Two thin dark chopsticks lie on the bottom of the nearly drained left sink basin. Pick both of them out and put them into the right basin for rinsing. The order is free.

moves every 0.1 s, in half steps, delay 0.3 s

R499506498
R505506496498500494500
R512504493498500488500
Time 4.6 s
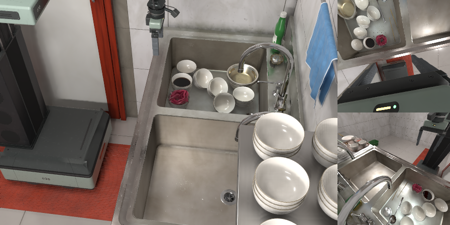C548 R485785598500600500487500401110e460718602

R520502490494500479500
R529496487491500469500
R536490487489500464500
R537482486490500461500
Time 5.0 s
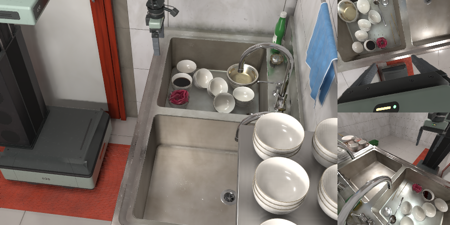C548 R487785597507600498487499401110e458718603

R539476485490500461500
R541470485488500462500
R544464486488500462500
R546458485490500461500
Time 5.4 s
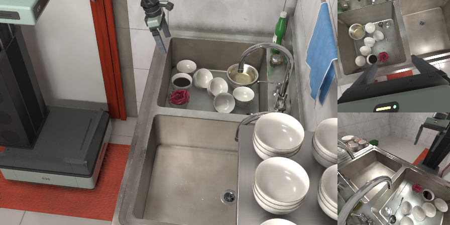C548 R494781595533594490486495401110e449718606

R551452481490500461500
R554446480490500461500
R564440478490500461500
R574436475490500461500
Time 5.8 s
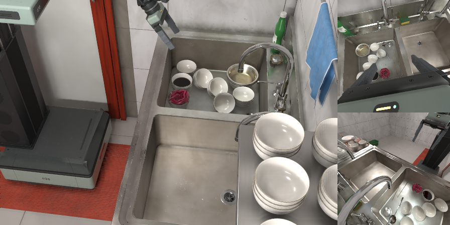C548 R504772592557581483484491402110e442718608

R587448470491502469500
R596466466494502479500
R589482471498500488500
R569494474
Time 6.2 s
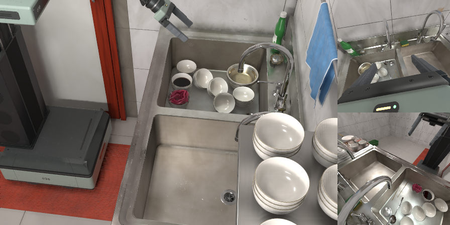C548 R519759587576561477481488403110e442718607

R541500483
R516504492
hold
hold
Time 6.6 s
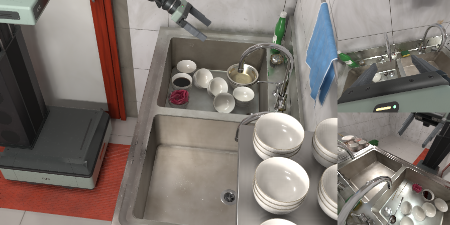C548 R536755582580555476479487403110e457718603

hold
hold
hold
R499510498
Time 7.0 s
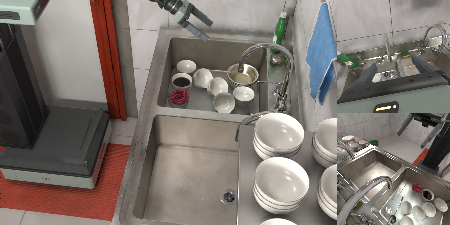C548 R537755582580555476479487403110e459718602

R499520498e503514520
R500530496e503526518
R500540496e503534518
R499548496e503540518
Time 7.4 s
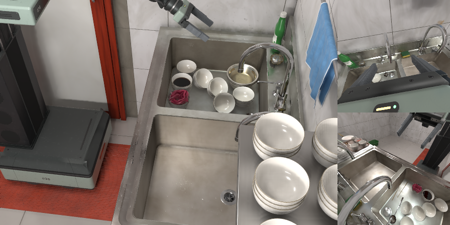C548 R537755582580555476479487403110e459719602

R499556498e505544519
R499562498e507544519
R499558496e506544517
R499556496e504544518
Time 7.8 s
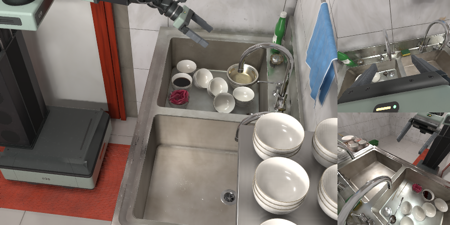C548 R537763582580555476479487403110e459726602

R500554496e503544518
R501556497e504544518
R499556498e503544518
R499554498e503544518
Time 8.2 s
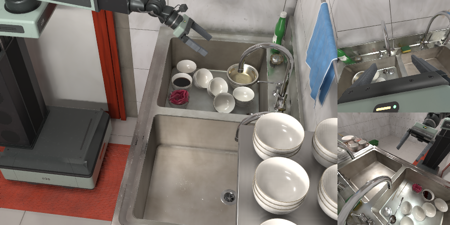C548 R537774582579556476480487403110e459736602

R499554496e503544518
R499554496e503544518
R499554498e503544518
R501556497e504544518
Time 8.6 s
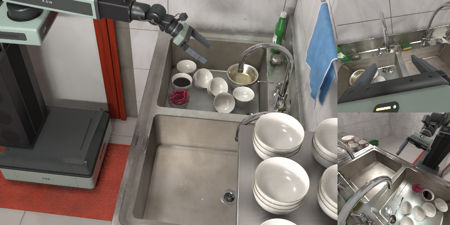C548 R537784582579556476480487403110e459746602

R501554497e504544516
R499556496e502544516
R499556496e502544516
R499554498e502544516
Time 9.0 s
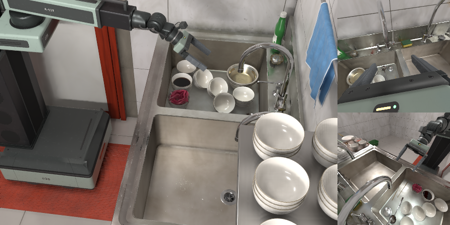C548 R537794582579556476480487403110e459756602

R499552498e502544516
R499554498e502544516
R499554496e502544516
R499548498e500544517
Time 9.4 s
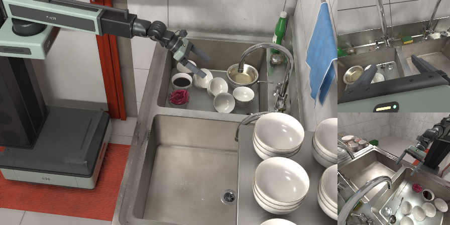C548 R537804582579556476480487403110e459766602

R499538498e498540518
R499528498e500526517
R499518496e502512516
hold
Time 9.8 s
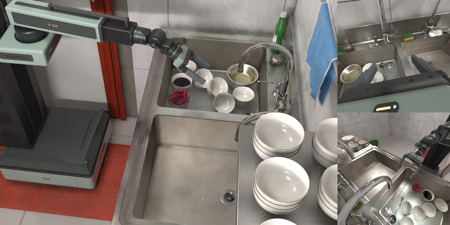C548 R537813582580555476479487403110e459776603

hold
hold
R499520498503500507500
R497538499504500516500
R497554499507500525500
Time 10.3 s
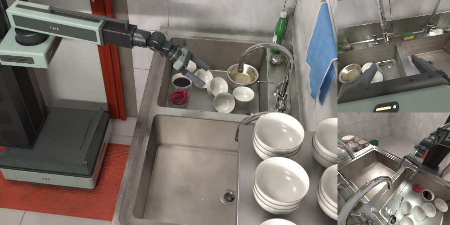C548 R537815582580555476479487403110e459779603

R496566500510500533500
R493568498511500536500
R492564501511500536500
R492560501511500536500
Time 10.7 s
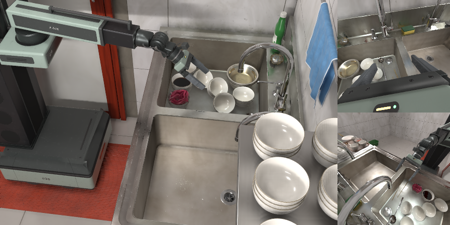C548 R536822582574564478481488403110e463779602

R492556501511500536500
R491550499511500536500
R492544501511500536500
R492540501511500536500
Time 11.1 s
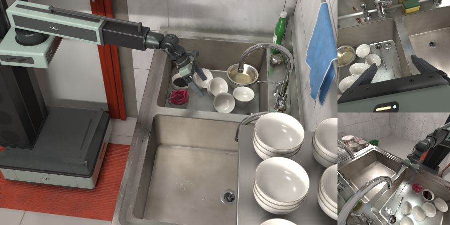C548 R535834582554583484483491402110e474779598

R492534501511500536500
R491526499510500537500
R492518501510500537500
R492514501509500529500
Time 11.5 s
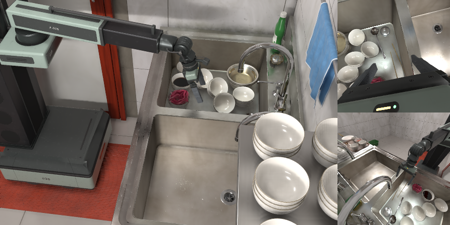C548 R533842583530595491485495401110e489780593

R494510500508500521500
R496506500504500511500
hold
hold
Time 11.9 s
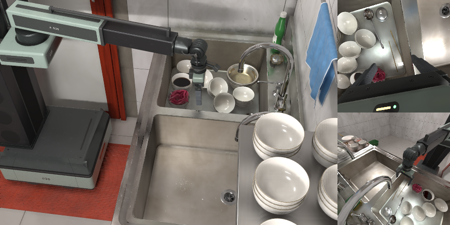C548 R532846583505600498486499401110e503780589

hold
R528506496500500500468
R553506493
R564506493
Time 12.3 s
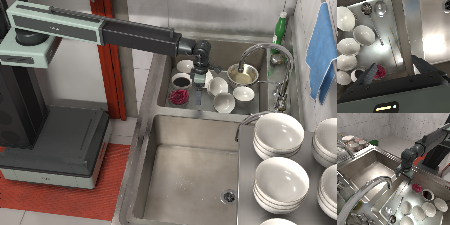C548 R531846583500600500486500401110e506780588

R558504495
R535506497
R512506498
hold
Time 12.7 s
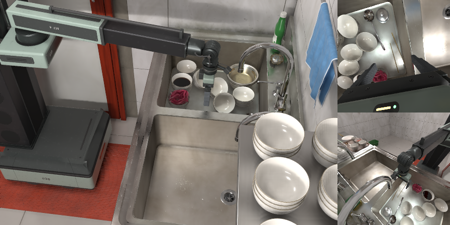C548 R542846582500600500486500401105e516779587

hold
hold
hold
hold
hold
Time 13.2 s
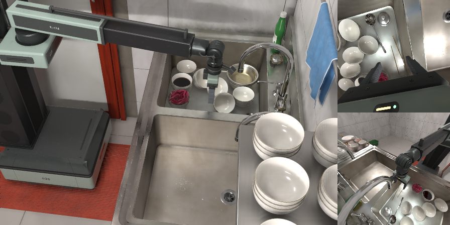C548 R545846582500600500486500401078e520779587

R499512498
R499520498e504514516
R499532498e504526516
R500542500e504536516
R500550500e504542516
R499558498e504544516
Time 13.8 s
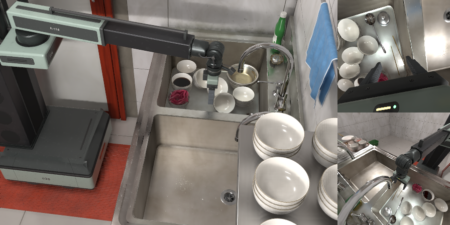C548 R545848582500600500486500401078e520781587

R499564498e503544514
R499564498e503544514
R499562498e503544514
R501564497e503544514
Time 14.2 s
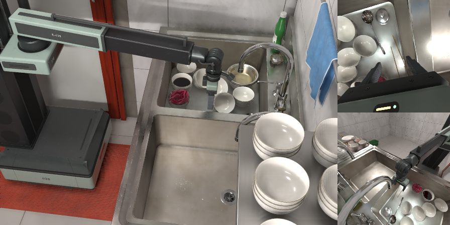C548 R545857582500600500486500401078e520790587

R501562497e505544513
R500562500e503544514
R500564500e503544514
R499564498e503544514
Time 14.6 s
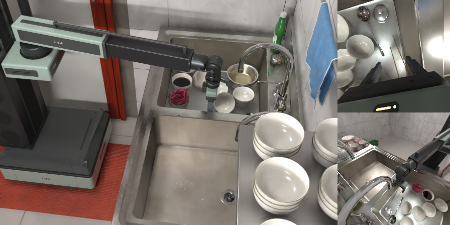C548 R545867582500600500486500401078e520800587

R499562498e503544514
R499564498e503544514
R500562500e503544514
R500562500e503544514
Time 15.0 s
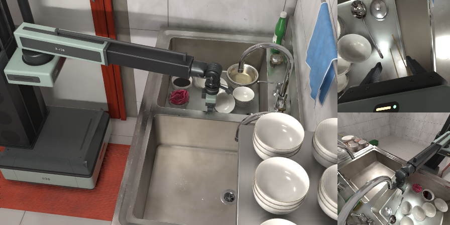C548 R545877582500600500486500401078e520810587

R499562498e502544512
R499564498e502544512
R499562498e502544512
R500558500e502544512
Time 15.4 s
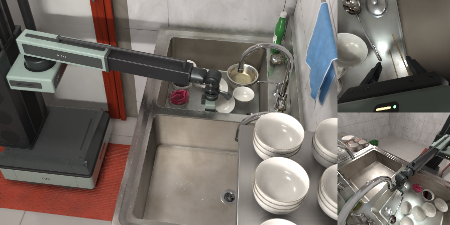C548 R545887582500600500486500401078e520820587

R499552498e502544512
R499540498e504534511
R499522498e504516511
hold
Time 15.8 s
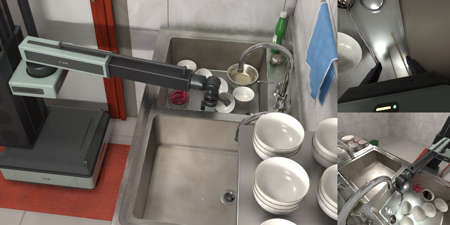C548 R545897582500600500486500401078e520830587

hold
R500508500
R500520500e504514511
R501532497e504526511
R501534497e504528511
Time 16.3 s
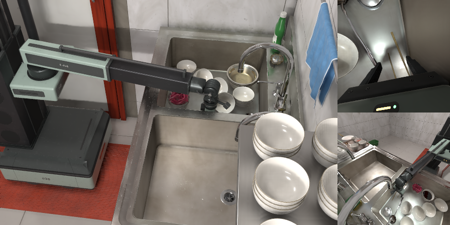C548 R545900582500600500486500401078e520834587

R499524498e502518512
hold
hold
R500504500500500500460
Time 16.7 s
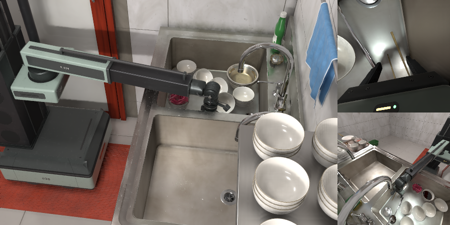C548 R545905582500600500486500401078e520838587

R502506499500500500460
R504506499502500499460
hold
R501506497500500500460
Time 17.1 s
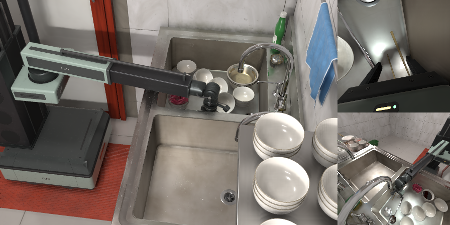C548 R545905582500600500486500401078e520839587

R499506498500500500462
hold
hold
hold
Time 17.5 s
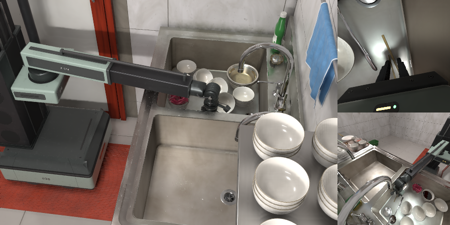C548 R545905582500600500486500401011e520839587

hold
hold
hold
hold
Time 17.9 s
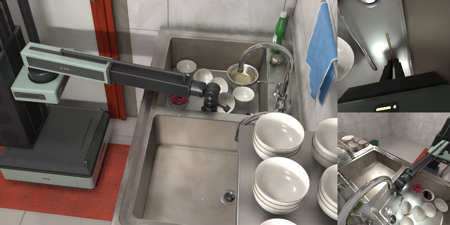C548 R545905582500600500486500401009e520839587

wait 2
R500506500
R500502500
R500494500e505488513
R499484498e505478513
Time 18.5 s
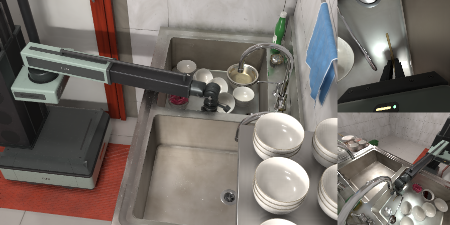C548 R545905582500600500486500401009e520839587

R499476498e505470513
R499468498e505462513
R499462498e505458513
R499456498e505456513
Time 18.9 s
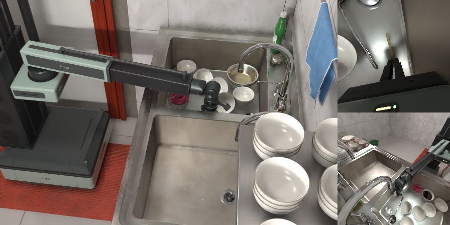C548 R545902582500600500486500401009e520837587

R500450500e505456513
R500450500e506456515
R501450497e506456515
R501450497e505456513
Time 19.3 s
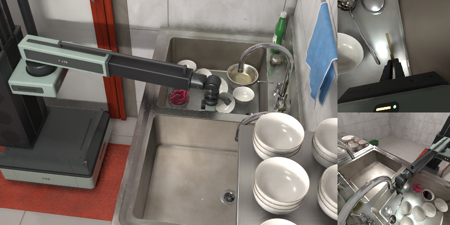C548 R545893582500600500486500401009e520828587

R499448498e503456514
R499448498e504456516
R499450498e504456516
R499450498e504456516
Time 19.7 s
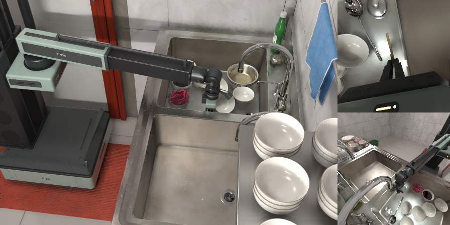C548 R545883582500600500486500401009e520818587

R500448500e504456516
R500448500e504456516
R499448498e504456516
R499448498e504456516
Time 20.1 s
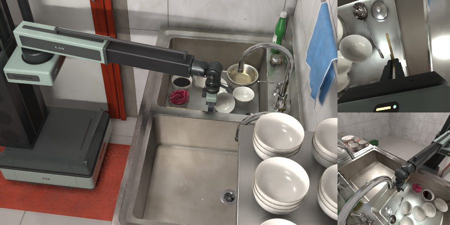C548 R545873582500600500486500401009e520808586

R499448498e504456516
R499450498e504456516
R499450498e504456516
R499448498e504456518
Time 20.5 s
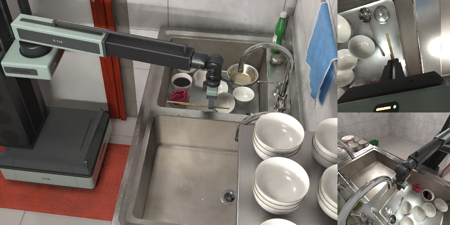C548 R545863582500600500486500401009e520798586

R499448498e504456518
R499448498e504456518
R499450498e504456518
R499450498e504456518
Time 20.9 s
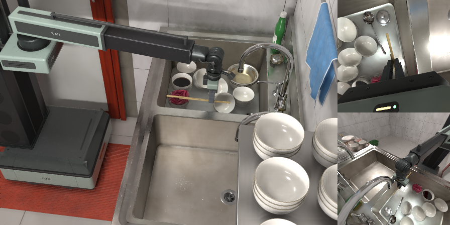C548 R545853582500600500486500401009e520788586

R499448498e504456518
R499450498e504456518
R499454498e504456518
R501460497e504456518
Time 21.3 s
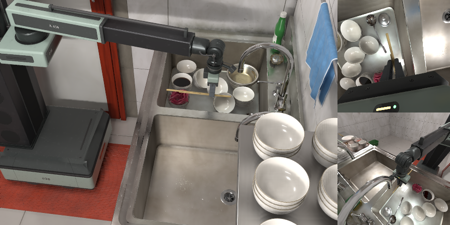C548 R545843582500600500486500401009e520778586

R502468499e505462519
R500482500e505476519
R499496498e503490518
hold
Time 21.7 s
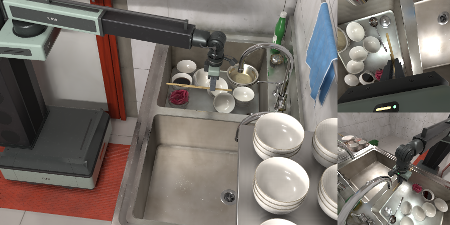C548 R545833582500600500486500401009e520768586

R499506498
hold
hold
hold
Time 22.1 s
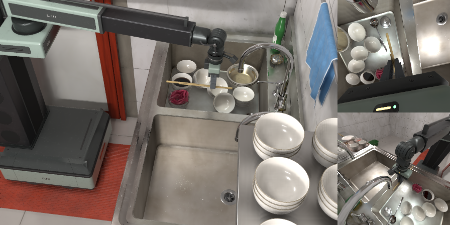C548 R545831582500600500486500401009e520764586

hold
hold
hold
hold
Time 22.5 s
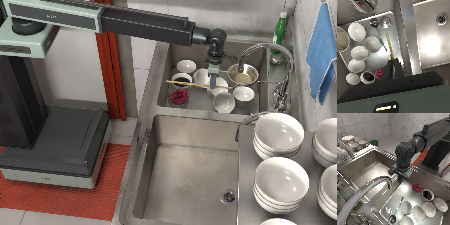C548 R545831582500600500486500401009e520764586

hold
hold
hold
hold
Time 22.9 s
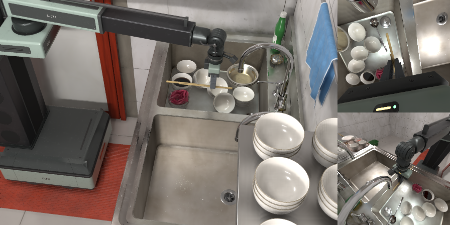C548 R545831582500600500486500401009e520764586

hold
hold
hold
hold
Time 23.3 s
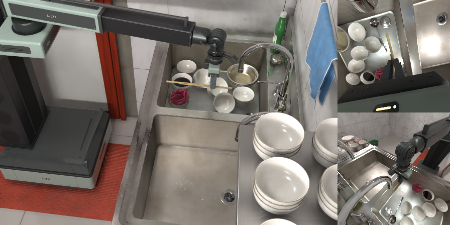C548 R545831582500600500486500401009e520764586

hold
hold
hold
hold
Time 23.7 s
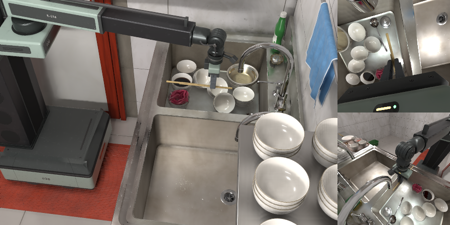C548 R545831582500600500486500401009e520764586

hold
hold
hold
hold
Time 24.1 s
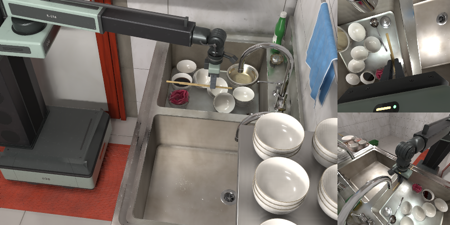C548 R545831582500600500486500401009e520764586

hold
hold
hold
hold
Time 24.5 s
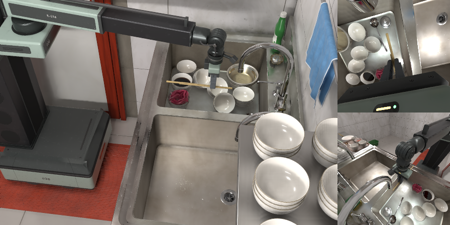C548 R545831582500600500486500401009e520764586

hold
hold
hold
hold
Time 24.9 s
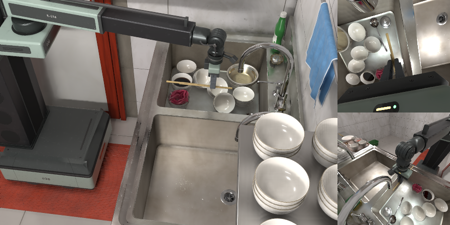C548 R545831582500600500486500401009e520764586

hold
hold
hold
hold
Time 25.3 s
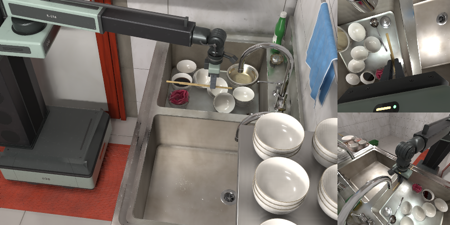C548 R545831582500600500486500401009e520764586

hold
hold
hold
hold
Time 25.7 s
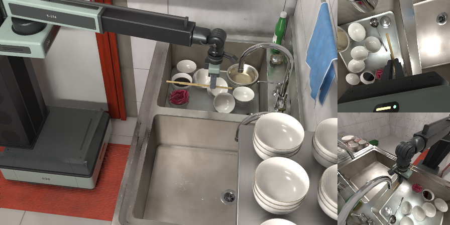C548 R545831582500600500486500401009e520764586

hold
hold
hold
hold
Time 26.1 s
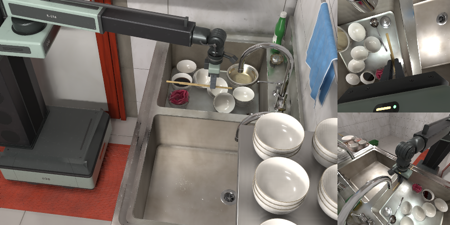C548 R545831582500600500486500401009e520764586

hold
hold
hold
hold
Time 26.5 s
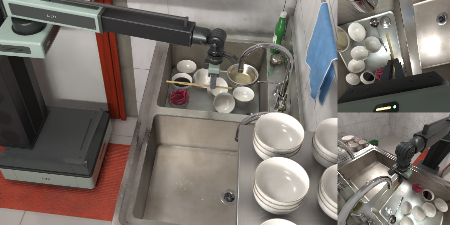C548 R545831582500600500486500401009e520764586

hold
hold
hold
hold
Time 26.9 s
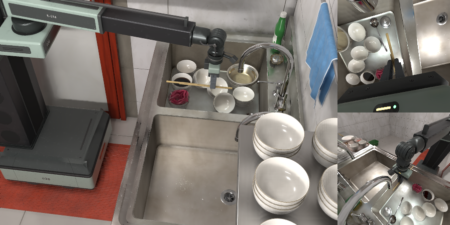C548 R545831582500600500486500401009e520764586

hold
hold
hold
hold
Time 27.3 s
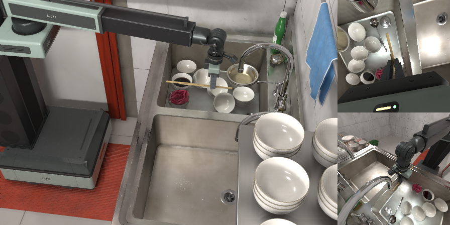C548 R545831582500600500486500401009e520764586

hold
hold
hold
hold
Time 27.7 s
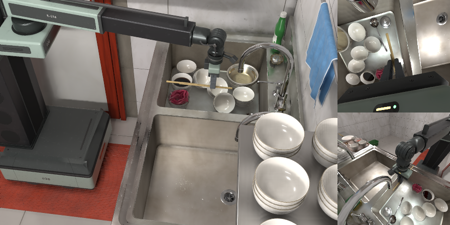C548 R545831582500600500486500401009e520764586

hold
hold
hold
hold
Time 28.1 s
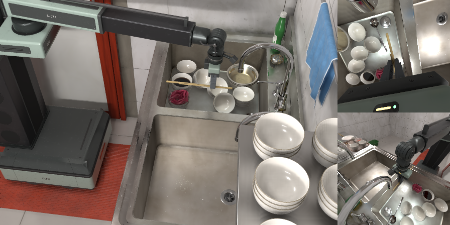C548 R545831582500600500486500401009e520764586

hold
hold
hold
hold
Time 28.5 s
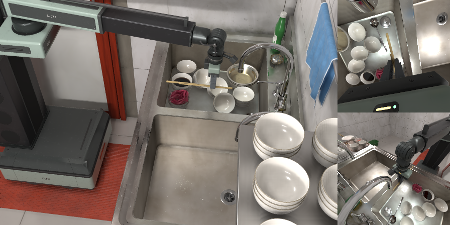C548 R545831582500600500486500401009e520764586

hold
hold
hold
hold
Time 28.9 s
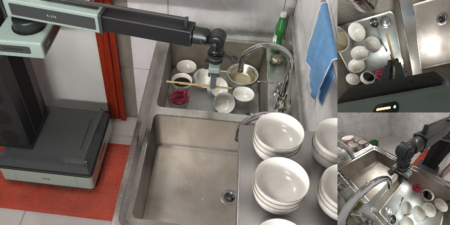C548 R545831582500600500486500401009e520764586

hold
hold
hold
hold
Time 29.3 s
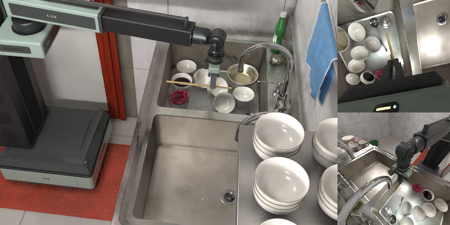C548 R545831582500600500486500401009e520764586

hold
hold
hold
hold
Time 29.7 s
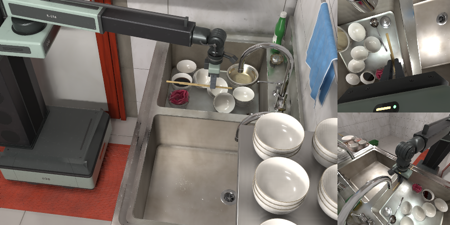C548 R545831582500600500486500401009e520764586

hold
hold
hold
hold
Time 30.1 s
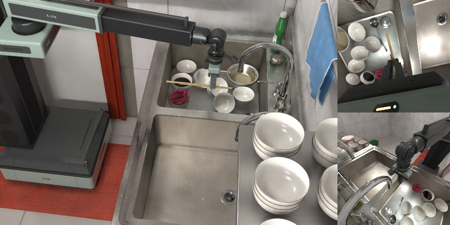C548 R545831582500600500486500401009e520764586

hold
hold
hold
hold
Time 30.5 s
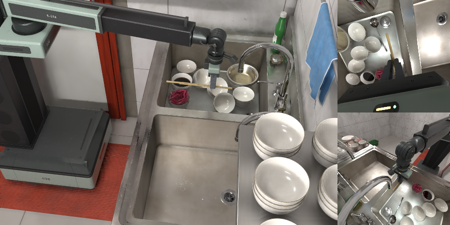C548 R545831582500600500486500401009e520764586

hold
hold
hold
hold
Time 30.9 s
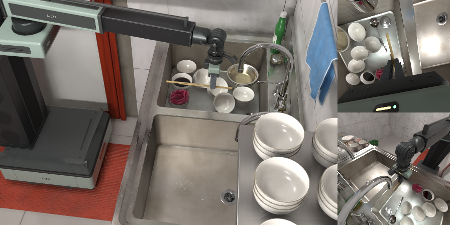C548 R545831582500600500486500401009e520764586

hold
hold
hold
hold
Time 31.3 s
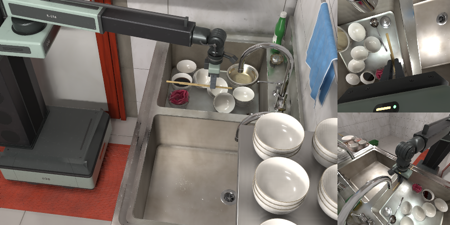C548 R545831582500600500486500401009e520764586

hold
hold
hold
hold
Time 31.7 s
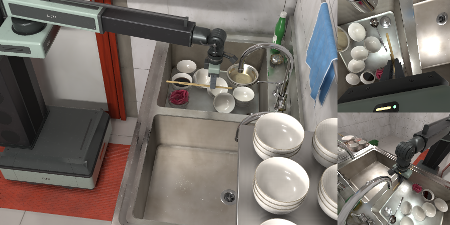C548 R545831582500600500486500401009e520764586

hold
hold
hold
hold
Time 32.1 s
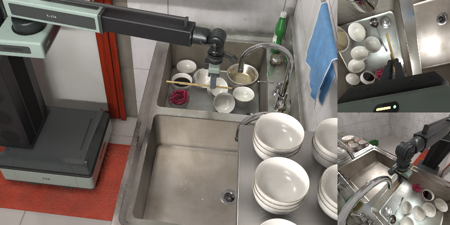C548 R545831582500600500486500401009e520764586

hold
hold
hold
hold
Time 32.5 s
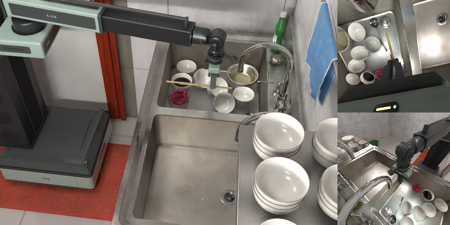C548 R545831582500600500486500401009e520764586

hold
hold
hold
hold
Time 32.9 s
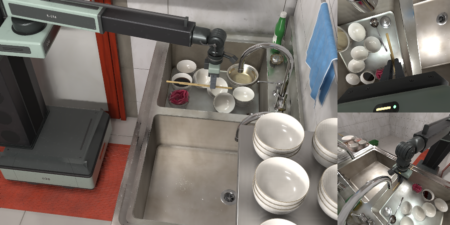C548 R545831582500600500486500401009e520764586

hold
hold
hold
hold
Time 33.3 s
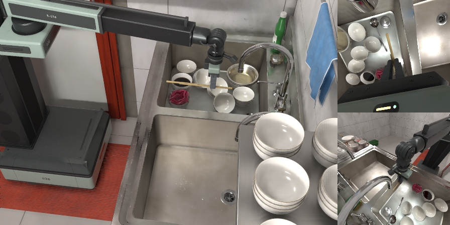C548 R545831582500600500486500401009e520764586

hold
hold
hold
hold
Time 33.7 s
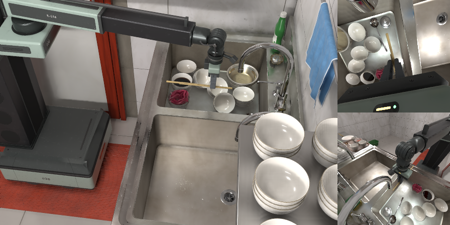C548 R545831582500600500486500401009e520764586

hold
hold
hold
hold
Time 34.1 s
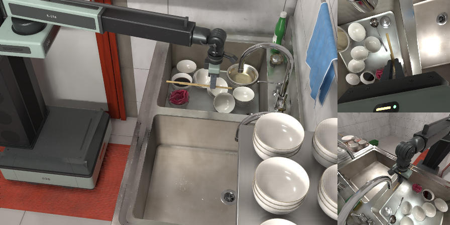C548 R545831582500600500486500401009e520764586

hold
hold
hold
hold
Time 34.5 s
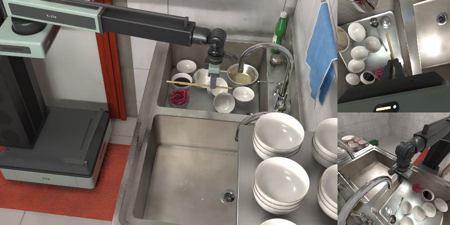C548 R545831582500600500486500401009e520764586

R499504498498500494500
R499504496494500485500
R499500496493498475500
R498496494490498467500
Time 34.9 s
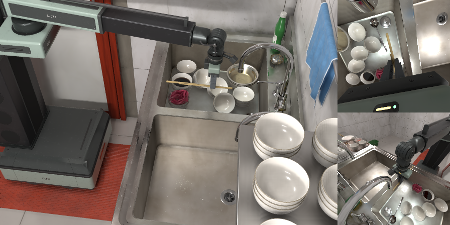C548 R545831582501600500486500401009e520764586

R497490491489498464500
R495484487489496464500
R494478483487494464500
R493472481485494465500
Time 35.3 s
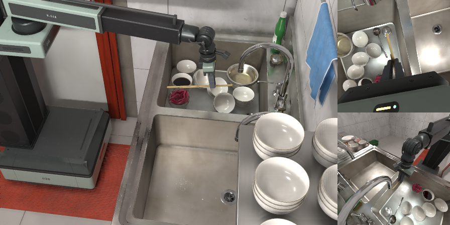C548 R545829582521598494487496401009e509764589

R492466478486492467500
R490462474484492468500
R489458470480492469500
R486456469479490472500
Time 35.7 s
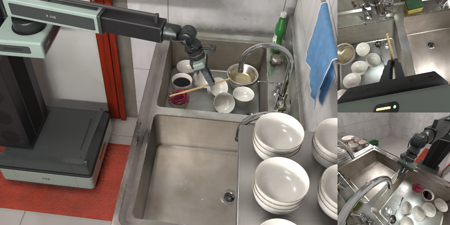C548 R544822578546588486489489401009e491764593

R484454463476488475500
R481454456472488476500
R479458450470490481500
R475462445469490486500
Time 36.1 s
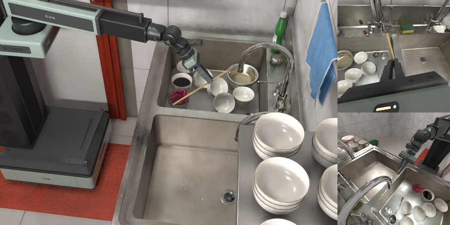C548 R541812572565573478493476403009e475764593

R472472438467488493500
R469484435467488502500
R470502432468488512500
R469520435474488521500
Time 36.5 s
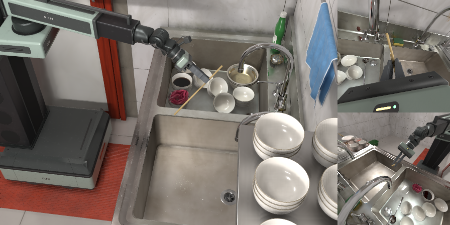C548 R536802561576558469497455411009e463764590

R470536437480488527500
R475546443486488531500
R477554449492488535500
R477560455497490537500
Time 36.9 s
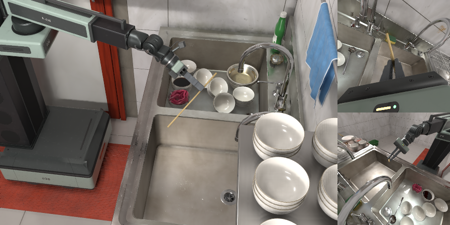C548 R529802547573558464512437423009e457764581

R480562463503490535500
R484562468505490537500
R485558471509490535500
R486554475511492534500
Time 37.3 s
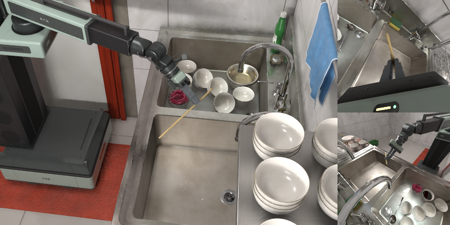C548 R524812537559573467535439428009e461764570

R490550478513494536500
R491546482515494535500
R492540484517494534500
R493534488519494534500
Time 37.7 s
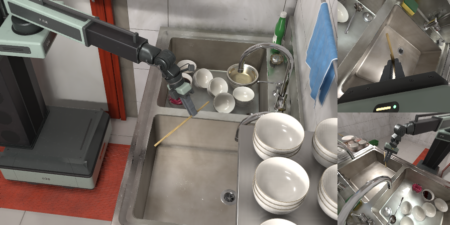C548 R521822531540588476553456428009e470764559

R495530491519496534500
R495524493518498532500
R498518494514500525500
R499514496511500517500
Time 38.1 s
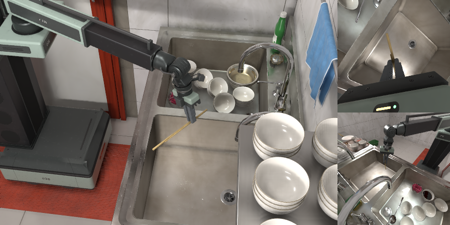C548 R520828529517598489565481427009e484764548

R499512498506500511500
hold
hold
hold
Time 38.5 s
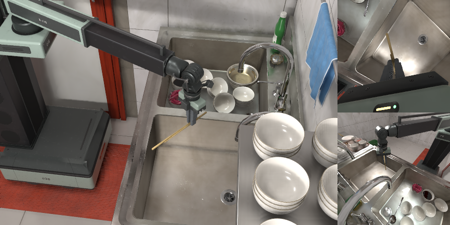C548 R519830528500600499567499426009e496764540

hold
hold
hold
R500510496
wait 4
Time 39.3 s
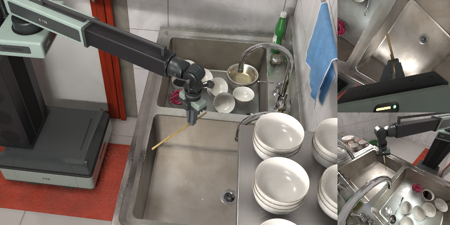C548 R519830528500600499567500426009e498764539

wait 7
R499514498
R499522498e500510517
R499530498e500520517
R499538498e502528516
R499546498e502536516
R499554498e502540516
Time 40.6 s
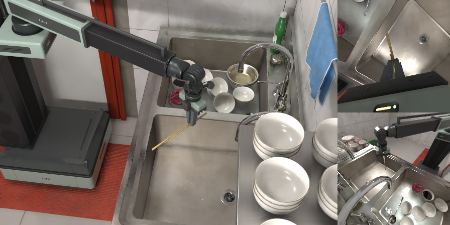C548 R519831528500600499567500426009e497765539

R499560498e502544516
R499566498e502544516
R500568500e502544516
R502566499e502544516
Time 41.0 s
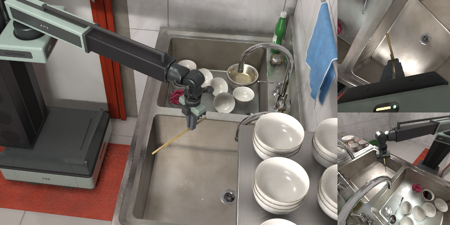C548 R519838528500600499567500426009e497773539

R501568497e502544516
R499566498e501544515
R499568498e499544515
R499568498e501544515
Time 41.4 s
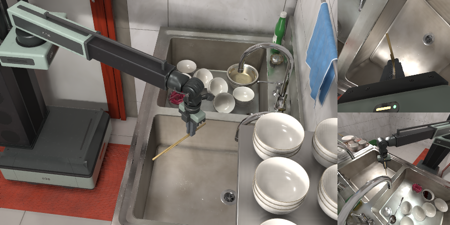C548 R519848528500600499567500426009e498783539

R499568498e501544515
R499568498e501544515
R499570498e501544515
R500570500e501544515
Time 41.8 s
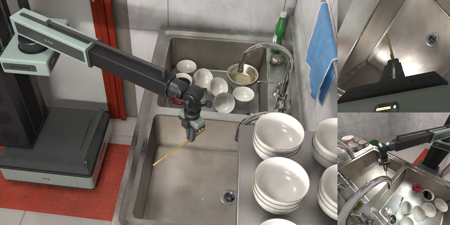C548 R519859528500600499567500426009e498793539

R500566500e501544515
R499570498e501544515
R499568498e501544515
R499568498e501544515
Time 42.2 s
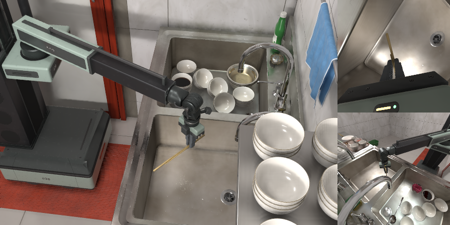C548 R519868528500600499567500426009e497803539

R499566498e501544515
R499568498e501544515
R500568500e501544515
R502566499e501544515
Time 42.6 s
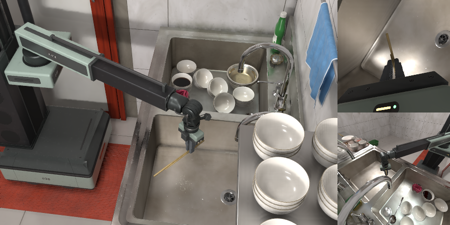C548 R519878528500600499567500426009e497813539

R501568497e502544512
R499566498e500544513
R499568498e500544513
R500566500e500544513
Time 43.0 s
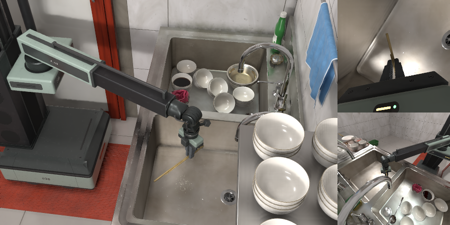C548 R519888528500600499567500426009e498823539

R500560500e500544513
R499550498e500540513
R499538498e500528513
R499526498e500514513
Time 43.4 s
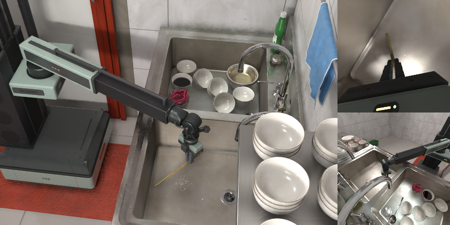C548 R519899528500600499567500426009e498833539

hold
hold
hold
hold
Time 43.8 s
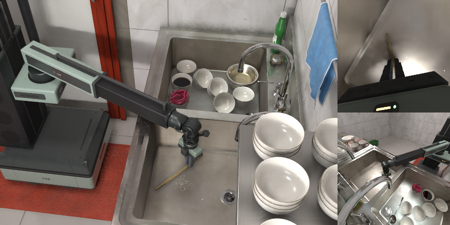C548 R519905528500600499567500426009e498839539

hold
hold
R500510500502500499540
hold
R499510498500500500500
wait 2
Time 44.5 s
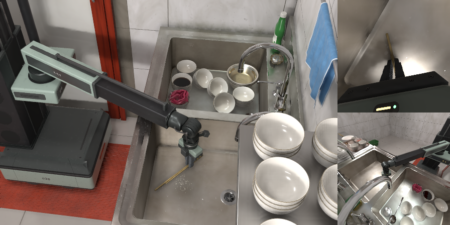C548 R519905528500600500567500426009e497839539

hold
R500510500502500499500
R502510499506500493500
R504508500510500488500
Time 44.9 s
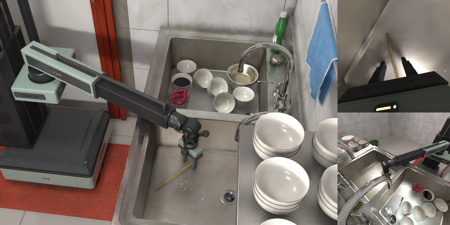C548 R519905528500600499567500426049e497839539

R509506501518500478500
R513500501522498473500
R518494496520500469500
R522488496515500467500
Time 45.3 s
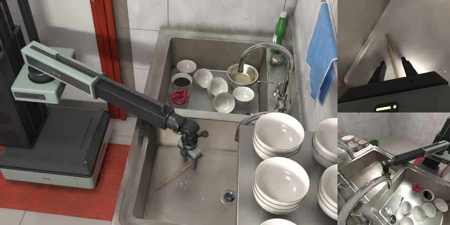C548 R520905528504600503567500426049e495839537

R524484491510502464500
R526480488505504462500
R527478486499504462500
R529476485493504464500
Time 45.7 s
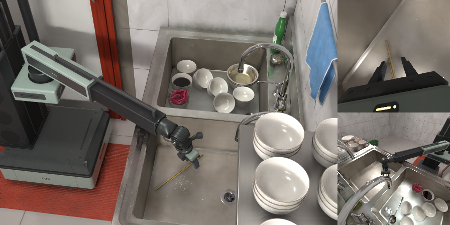C548 R524901528526595517567495426049e485839529

R530476482487506466500
R528474479482508468500
R526474478476510470500
R526476478474510476500
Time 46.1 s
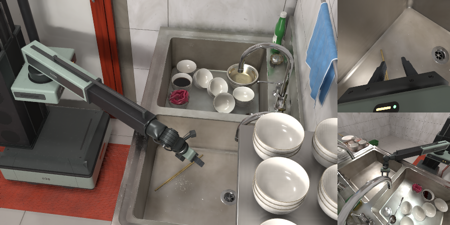C548 R530894525551584516561477424049e475839528

R525476480471512479500
R524478478470512481500
R522478479467514487500
R519480478466514489500
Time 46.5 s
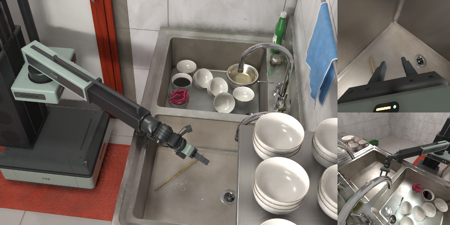C548 R536887520568573499549453427049e469839535

R518480480466516494500
R518482478469516497500
R515486484474512499500
R508492488480510499500
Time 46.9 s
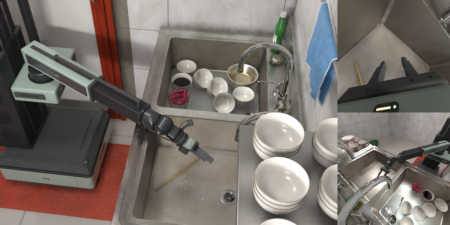C548 R541880516574563476537432437049e470839545

R504500494
hold
hold
hold
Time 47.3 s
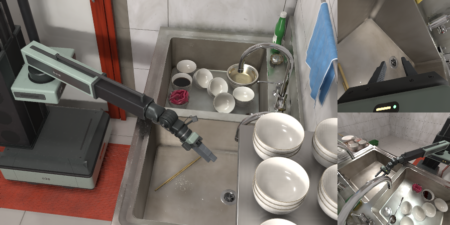C548 R544875513571555457531420448049e474839553

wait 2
R499506498
R499494498e501484515
R499478498e503468514
R499464498e501458515
R499456498e497456516
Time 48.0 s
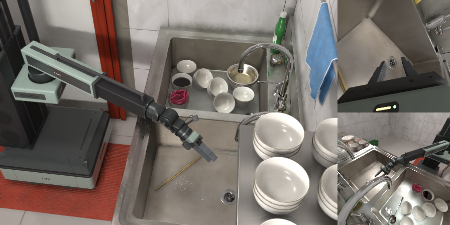C548 R544874512572554456530419449049e474839553

R499454498e497456516
R499458498501500502500e499456515
R499460498e501456515
R501462497e501456515
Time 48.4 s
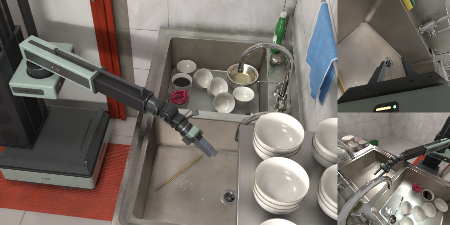C548 R544864513572553456529419449049e474831553

R501460497e501456515
R499460498e499456515
R499466498e501456515
R499480498e504462511
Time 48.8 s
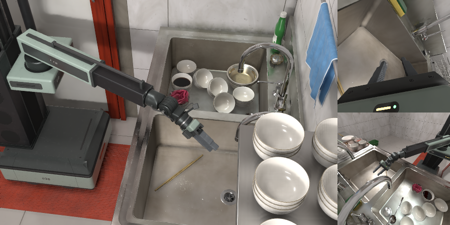C548 R544854512572553455529419450049e474821553

R499496498e503482514
hold
hold
hold
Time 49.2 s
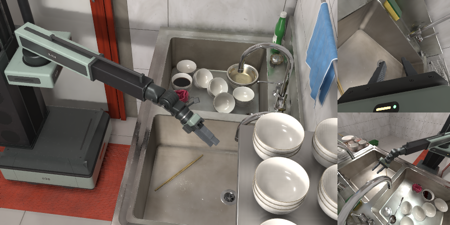C548 R544846512571554456530419449049e474811553

hold
hold
hold
hold
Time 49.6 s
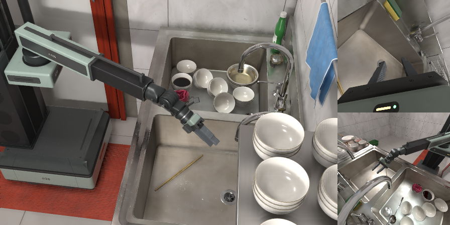C548 R544846512571554456530419449049e474811553

hold
hold
hold
hold
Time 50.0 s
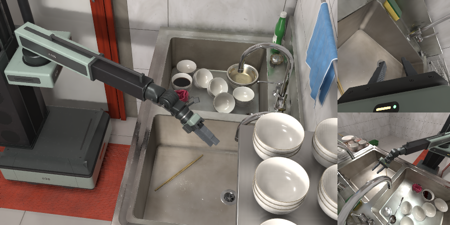C548 R544846513571554456530419449049e474811553

done
